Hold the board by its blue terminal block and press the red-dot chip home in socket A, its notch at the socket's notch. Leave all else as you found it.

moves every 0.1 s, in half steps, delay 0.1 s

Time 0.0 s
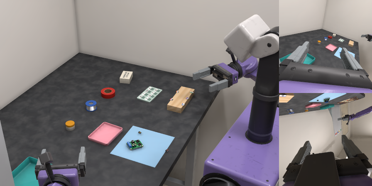C531 R557687581411507454546498411094e662714553 L448678473496507600600497505094e503693356

hold
R496504493502500493500 L506504511494504502500
R489510485506500481500 L513510532485510505500
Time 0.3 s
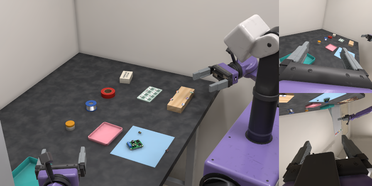C531 R557687581411507454546498411094e662714553 L448678473496507600600497504094e503693356

R479516475509502470500 L521518550478516510500
R476520472510502461500 L527524563472520511500
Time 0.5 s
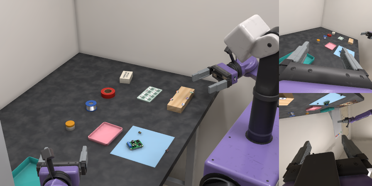C531 R556688579412514455545497411094e663713553 L449679476499512599600499501094e501691356

R475522468509502459500 L530526566470522512500
R474522467509502457500 L530524566468522513500
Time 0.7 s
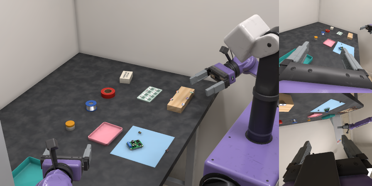C531 R553690577414527456544494410094e663709556 L452681482505521598600503494094e497684359

R474522467509504457500 L529526566466522513500
R474520467509506457500 L529526566466520513500
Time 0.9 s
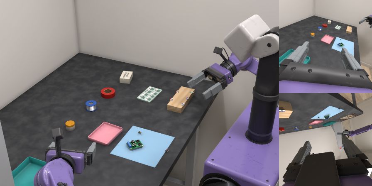C531 R551692574419540457542490410094e663705559 L455683488511531594599506486094e491676363

R473522465509506457500 L529526566468520511500
R473522463507506458500 L528526564468522513500
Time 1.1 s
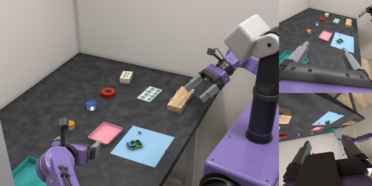C531 R548694570424552460539487409094e662700563 L457686495516542589597508479094e487667369

R473522463507508458500 L528528564468522513500
R472524461507512458500 L527528563468522513500
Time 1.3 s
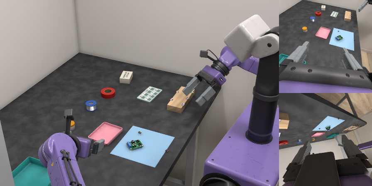C531 R546696567431563463535484408094e660695568 L460688501521552583595509471094e483659376

R470524460508514460500 L527528563468522513500
R468526456508516460500 L527528561468522513500e482448603
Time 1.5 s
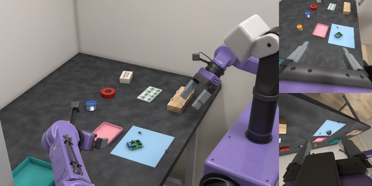C531 R543698563439572467529481406094e656690573 L462691507524561576592509463094e481652385

R466526454508520461500 L527530561468522513500e487456606
R463528453511522465500 L524532559468520513500e492464608
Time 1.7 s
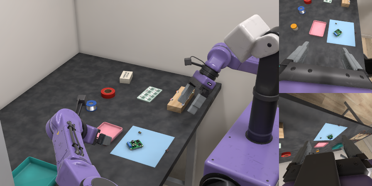C531 R540701559448580472521480404094e650685579 L465694512527569567589509455094e479647394

R461530452515526468500 L524532559468520513500
R461534452516528472500 L523534558468522513500
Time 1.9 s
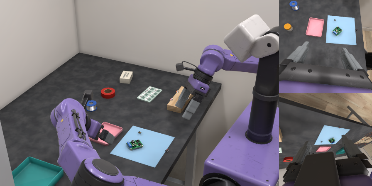C531 R536703555456587479512482402094e642678584 L467697518528577558586507449094e478643405

R462536456517528475500 L522536554470522512500
R465536459518526479500 L520536546472518511500
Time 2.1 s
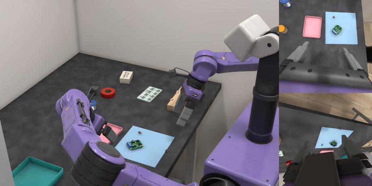C531 R533707551462592487501487401094e633672588 L469700523529583547581505442094e478641416

R472534467518522484500 L517532539478516510500
R481530475516518486500 L511528528482512508500
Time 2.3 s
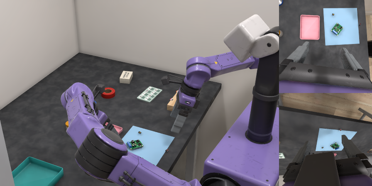C531 R530710547468595496493493401094e622666590 L471703528529588538578502437094e479640426

R489520485512510492500 L508520518489508506500
R494510494 L505510509495504504500
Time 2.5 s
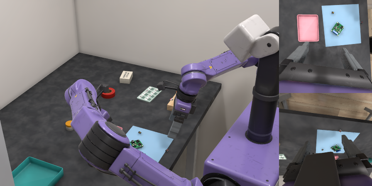C531 R528713545472596502487499401094e614662591 L472706530528591532575500434094e480640432

hold
hold
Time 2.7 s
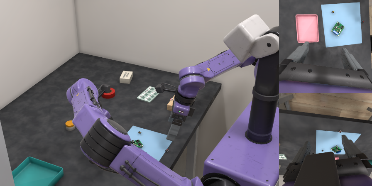C531 R527714544473596504486500401094e611660590 L473707531527591530574500433094e481640435

hold
R499500498497506499496
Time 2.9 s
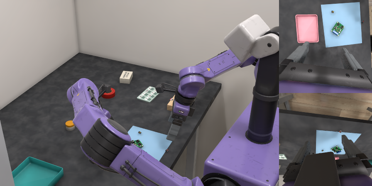C531 R527714544473596504486500401094e611660590 L473707531527591530574500433094e481640435

R498502488493528498500
R495504479487556498488
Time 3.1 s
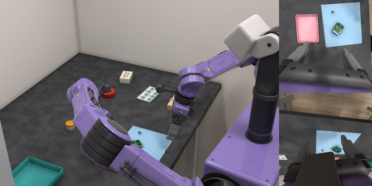C531 R527714544473596504484499401090e611660590 L473707531527591530574500433094e481640435

R492508471482580497500e456498500 L499500498
R492510469480594498482
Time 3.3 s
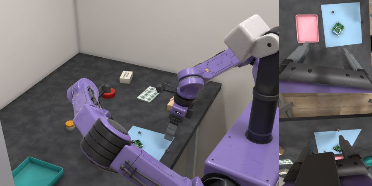C531 R527714542475597505464495407078e608660590 L473707531527591530574500433094e481640435

R492510469480600498500
R493510473480602498484
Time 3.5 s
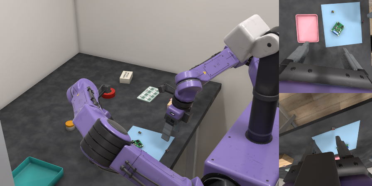C531 R526715539477597506438490422060e604660590 L473707531527591530574500433094e481640435

R494510475483604499500
R494510477484604501488
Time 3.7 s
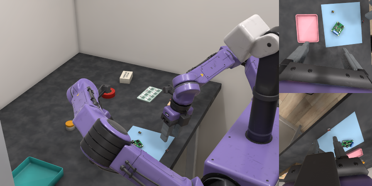C531 R525716537480598507416486447044e599659590 L473707530527591530574500433094e481640435

R497510478485604501500
R498512482486604503500
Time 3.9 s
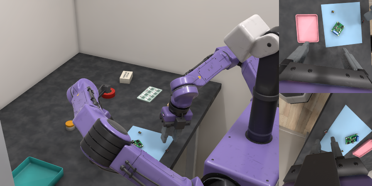C531 R525717534482598509404484479032e595659589 L473707531527591530574500433094e481640435

R497512486488604502500
R498512488489602504500
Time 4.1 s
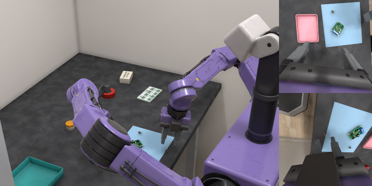C531 R525718533485598510402483512032e591659589 L473707530527591530574500433094e481640435

R499510490491596503500
R499512492491586503497
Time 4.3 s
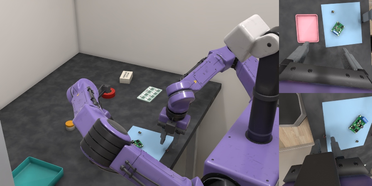C531 R524719532487599511412483544032e588660588 L473707530527591530574500433094e481640435

R498512494494568502500
R499514496497550503500
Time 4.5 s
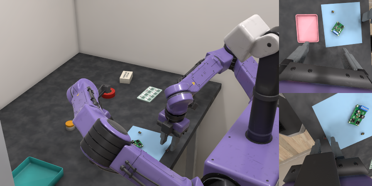C531 R524720531489599512427484566032e586662588 L473707530527591530574500433094e481640435

R499510498499528503500
hold
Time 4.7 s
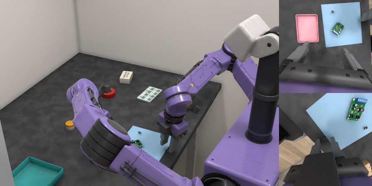C531 R524722531490599513437484576032e584663587 L473707531527591530574500433094e481640435

hold
hold
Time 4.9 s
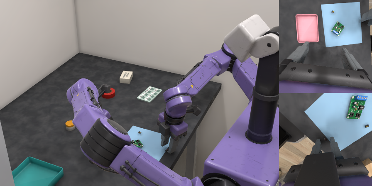C531 R524722531490599512439484578029e584663587 L473707531527591530574500433094e481640435

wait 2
R501504502503500501492
R499510503503500503487
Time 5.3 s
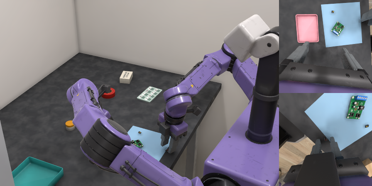C531 R524722531490599512439484578029e584663588 L473707530527591530574500433094e481640435

R497514503503500503500
R499514503503500503500
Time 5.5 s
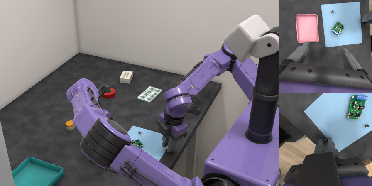C531 R524723531489599513439483578016e584663588 L473707530527591530574500433094e481640435

R499512503
R501510502
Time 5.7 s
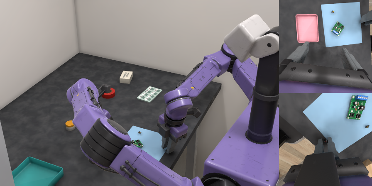C531 R524724531489598514440482578016e584664588 L473707531527591530574500433094e481640435

hold
R500502500
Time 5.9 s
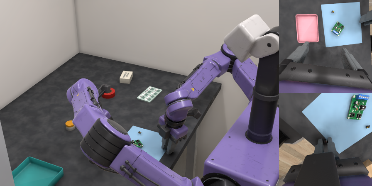C531 R524725531488598515440481577016e584664588 L473707530527591530574500433094e481640435

hold
R500500500500500500484
hold
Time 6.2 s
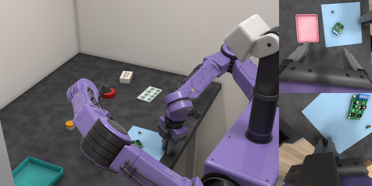C531 R524725532488598515440481577016e584664588 L473707531527591530574500433094e481640435

hold
R500506500500500500504
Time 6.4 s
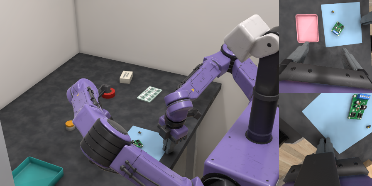C531 R524725531488598515440481577005e584664588 L473707530527591530574500433094e481640435

hold
hold
hold
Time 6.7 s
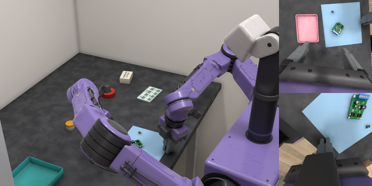C531 R524725531488598515440481577005e584664588 L473707531527591530574500433094e481640435

hold
R500502500499500498497
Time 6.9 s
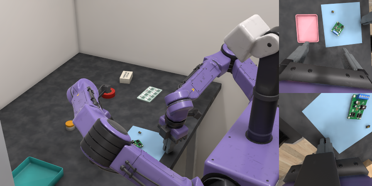C531 R524725531488598515440481577008e584664588 L473707530527591530574500433094e481640435

R500502500499500498497
hold
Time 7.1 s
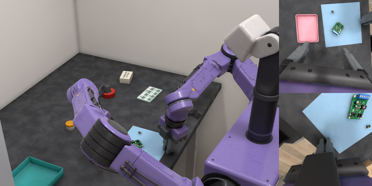C531 R524725531488598515440481577008e584664588 L473707530527591530574500433094e481640435

hold
hold
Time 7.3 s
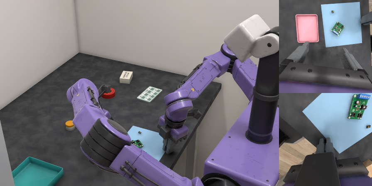C531 R524725531489598515439481577008e584664588 L473707530527591530574500433094e481640435

hold
hold
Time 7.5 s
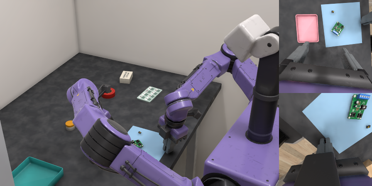C531 R524725531489598515440481577005e584664588 L473707530527591530574500433094e481640435

hold
R500502500500500500506
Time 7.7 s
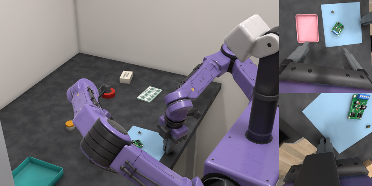C531 R524725531489598515440481577006e584664588 L473707530527591530574500433094e481640435

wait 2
R498480501497504499500 L508506504504508494500
R491458503492508496500 L516510505510514486489
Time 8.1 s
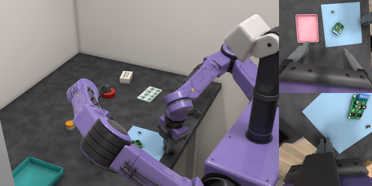C531 R524725531489598515440481577006e584664588 L473707531527591530574500433094e481640435

R468444513487516494500 L524516509516522478500
R446448522485520492500 L526516508517524475488
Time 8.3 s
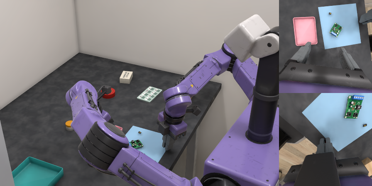C531 R523720532490599512442484580006e584663587 L475708531534589532570499429083e479642435

R427464533487522492500 L528518509519526475500
R416478539487520494500 L529518511519526475488
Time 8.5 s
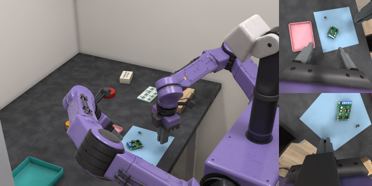C531 R517716534494599508447490584006e583662587 L477710532543584534564498423071e477646434

R418492538489518493500 L531516511519526475500
R425502534492514494500 L533516510518526473494
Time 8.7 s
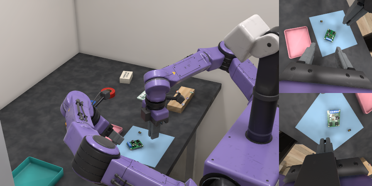C531 R510714538497600504453495588006e580661585 L480711533553578535557498418059e475651435

R439512527494512496500 L530514509517524475500
R454516520495510497500 L528514508516522478497
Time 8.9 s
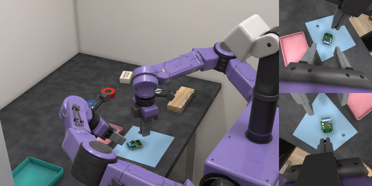C531 R503714541500600502457498590006e576662584 L483713534562571534550498413053e473656436

R474514511 L526512508511516484500
L526512508509512489500
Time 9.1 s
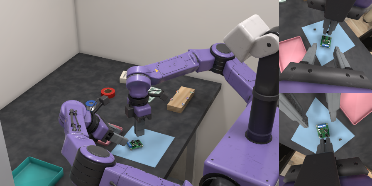C531 R499716542501600500460500591006e573662582 L485714535569565533544500410050e472661437

hold
L509504501
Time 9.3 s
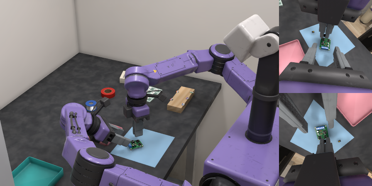C531 R498716543500600500460500592006e572663582 L488715536572562532540500409050e472664439

hold
hold
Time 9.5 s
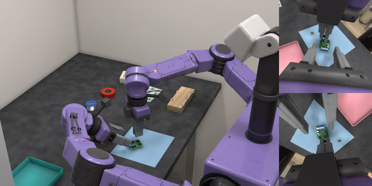C531 R498716543500600500460500592006e572663582 L488715536572562532540501408050e472664439

hold
R501504502 L506506504500500500496
R501508502 L513512506500500500490
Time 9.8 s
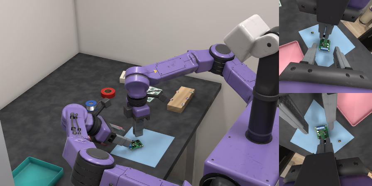C531 R498716543500600500460500592006e572663582 L488715536572562532540500408050e472664439

R501514502 L518520509
R501516502 L516522509500500500496e499514504
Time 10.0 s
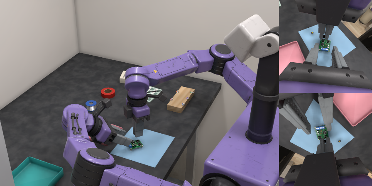C531 R498717543500600500460500592006e572663582 L489716536572562532540501408040e472665440

R500516500 L513520506
R500514500 L505516503
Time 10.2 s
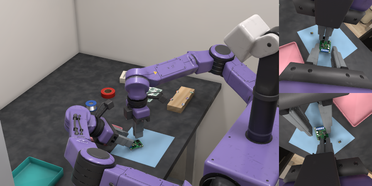C531 R498718543500600500460500592006e572664583 L491718537572562532540500408036e472665440

R500512500 L503510501
R500508500
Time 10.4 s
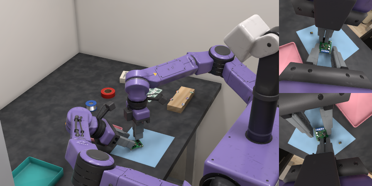C531 R498720543500600500460500592006e572665583 L491720537572561532540500408036e471667441

L500502500
hold
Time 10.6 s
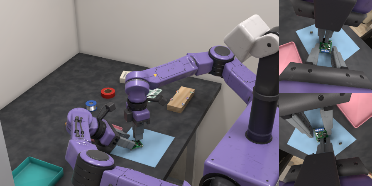C531 R498721543500600500460500592006e572665583 L491721538572561532540501408036e471667441

L499502498500500500464
hold
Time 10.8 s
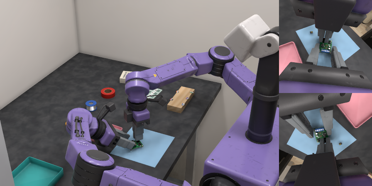C531 R498721543500600500460500592006e572665583 L491721537572562532540501408036e471667441

hold
hold
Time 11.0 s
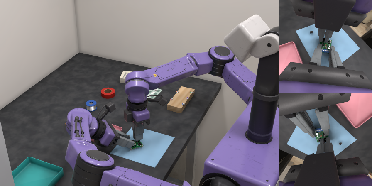C531 R498721543500600500460500592006e572665583 L491721537572561532540501408024e471667441

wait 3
R500502500
hold
R500504500
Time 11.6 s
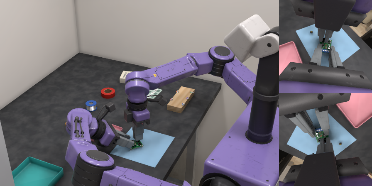C531 R498721543500600500460500592006e572665583 L491721537572561532540500408024e471667441

R500504500
R500506500
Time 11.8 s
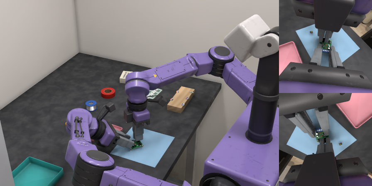C531 R498721543500600500460500592006e572666583 L491721537572561532540500408024e471667441

hold
R500504500
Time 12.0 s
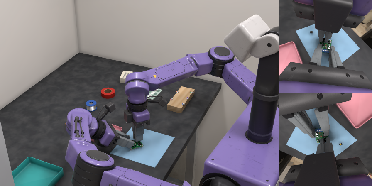C531 R498722543500600500460500592006e572666583 L491721537572561532540500408024e471667441

R500504500
R500506500
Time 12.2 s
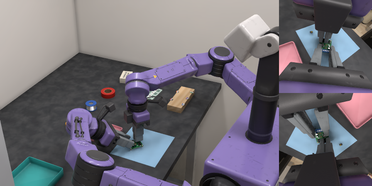C531 R498722543500600500460500592006e572666583 L491721537572561532540500408024e471667441

R500506500
R500506500
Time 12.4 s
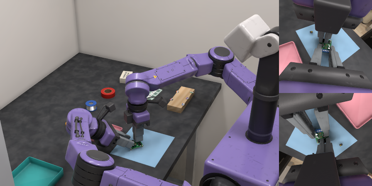C531 R498722543500600500460500592006e572666583 L491721537572562532540500408024e471667441

R500500500 L500500500
hold
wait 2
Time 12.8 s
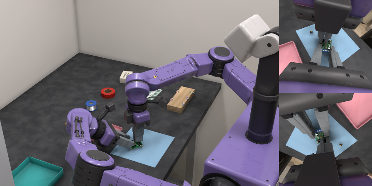C531 R498722543500600500460500592006e572666583 L491721537572562532540500408024e471667441

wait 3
R500498500500500500510
R500498500500500500507
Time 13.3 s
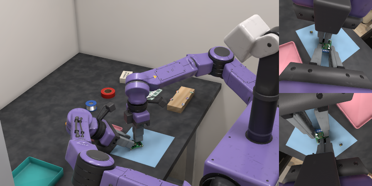C531 R498722543500600500460500592007e572666583 L491721537572562532540500408024e471667441

hold
hold
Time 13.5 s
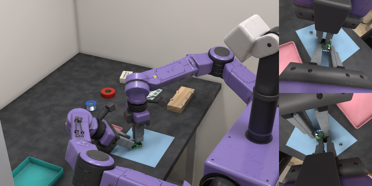C531 R498722543500600500460500592013e572666583 L491721537572561532540500408024e471667441

hold
R500496500
R500492500
R500490500
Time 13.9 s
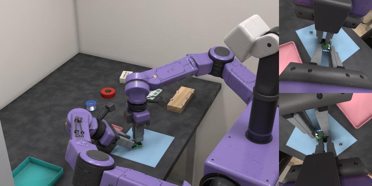C531 R498722543500600500460500592013e572666583 L491721537572561532540500408024e471667441

hold
hold
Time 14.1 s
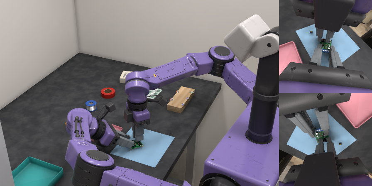C531 R498721543500600500460500592013e572665583 L491721537572561532540500408024e471667441

hold
R500500500500500500497
hold
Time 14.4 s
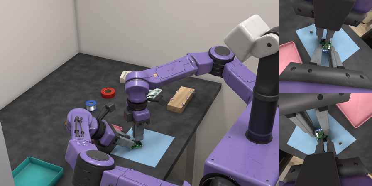C531 R498721543500600500460500592013e572665583 L491721537572561532540500408024e471667441

R500500500500500500497
hold
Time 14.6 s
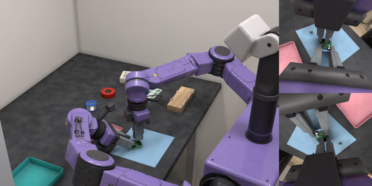C531 R498721543500600500460500592009e572665583 L491721537572562532540500408024e471667441

R500500500500500500497
hold
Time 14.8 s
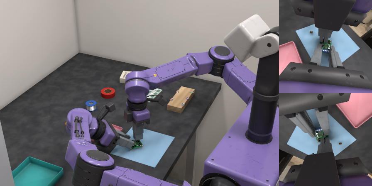C531 R498721543500600500460500592002e572665583 L491721537572562532540500408024e471667441

R500502500
R500506500
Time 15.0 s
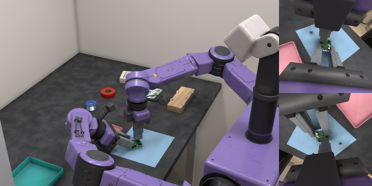C531 R498721543500600500460500592000e572665583 L491721537572562532540500408024e471667441

R500508500
R500510500
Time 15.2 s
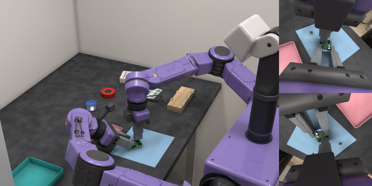C531 R498721543500600500460500592000e572666583 L491721537572562532540500408024e471667441

R500512500
R500514500
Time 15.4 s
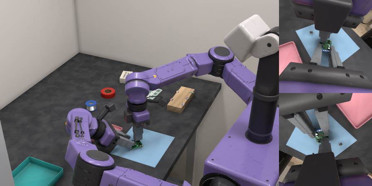C531 R498722543500600500460500592000e572666583 L491721537572562532540500408024e471667441

R500516500
R500520500
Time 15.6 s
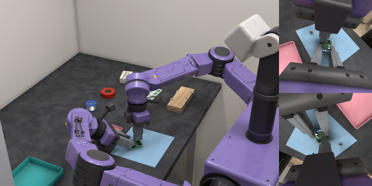C531 R498722543500600500460500592000e572666583 L491721537572562532540500409024e471667441

R500522500
hold
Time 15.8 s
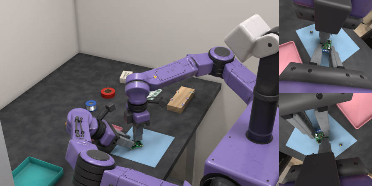C531 R498722543500600500460500592000e572666583 L491721537572562532541500409024e471667441

hold
R504498501
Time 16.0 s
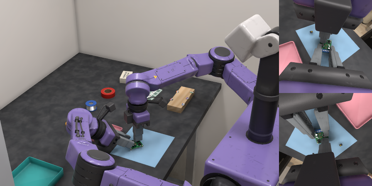C531 R498722543499600500460500592000e572666583 L491721537572562532541500409024e471667441

R508474499499500498510
R518450498500500506508
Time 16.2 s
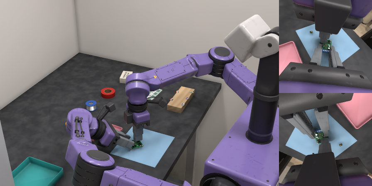C531 R498722543500600500460500592000e572666583 L491721537572561532540500408024e471667441

R527432497503500514525 L500500500500500500520
R535438497506500523500
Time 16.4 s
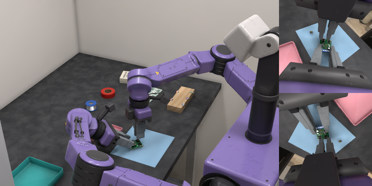C531 R500717543498600500460499592010e574664583 L491721537572561532540500408024e471667441

R539446496508500529540 L500500500
R545458496508500529538
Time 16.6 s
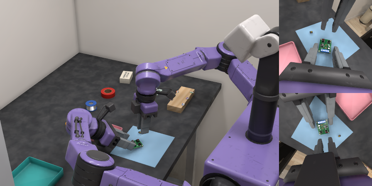C531 R503711543490599502460494591034e579662585 L491721537572561532540500408044e471667441

R547466495505500528511 L497496499501500502515
R543476496505500521500 L485478494
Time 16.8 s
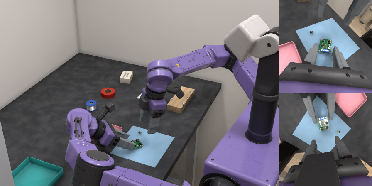C531 R508707542480598505461488591060e585662588 L491721537572561532540500408057e471667441

R534484495503500516500 L470456487500500500510
R520492497503500509500 L458444482
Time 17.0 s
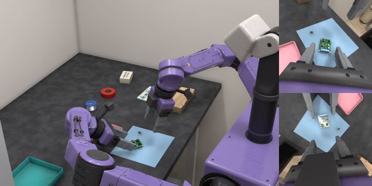C531 R512705542473596506462483591060e591662589 L490719537572562532540500408069e471666440

R509496497 L453444478500500500505
R502498499500500500500 L458454480
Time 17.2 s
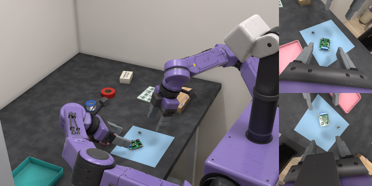C531 R513704542470595507463482591060e594662590 L486713535572561532540500408074e471664439

R500500500 L465462484
L480480490
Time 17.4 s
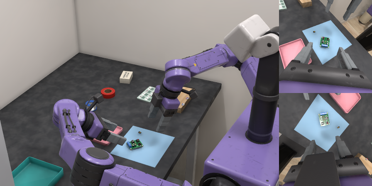C531 R513704542470595507463482591060e595662590 L482709533572562532540501408074e471663438

hold
hold
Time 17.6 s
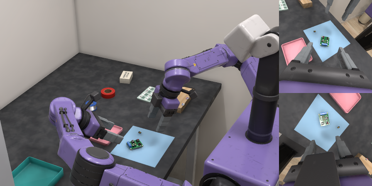C531 R513704542470595507463482591060e595662590 L480707532572562532540500408074e472662438

L500500500
hold
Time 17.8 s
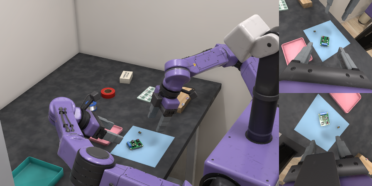C531 R513704542470595507463482591060e595662590 L480707532572562532540500408074e472662438

hold
hold
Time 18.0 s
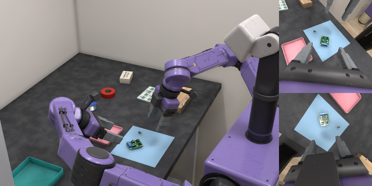C531 R513704542470595507463482591060e595662590 L480707532572562532540500408074e472662438

hold
hold
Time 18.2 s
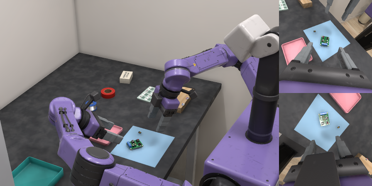C531 R513704542470595507463482591060e595662590 L480707532572562532540500408074e472662438

hold
hold
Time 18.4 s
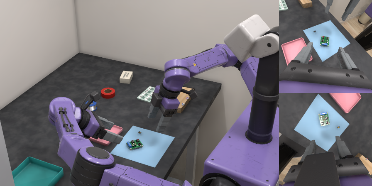C531 R513704542470595507463482591060e595662590 L480707532572562532540500408074e472662438

done
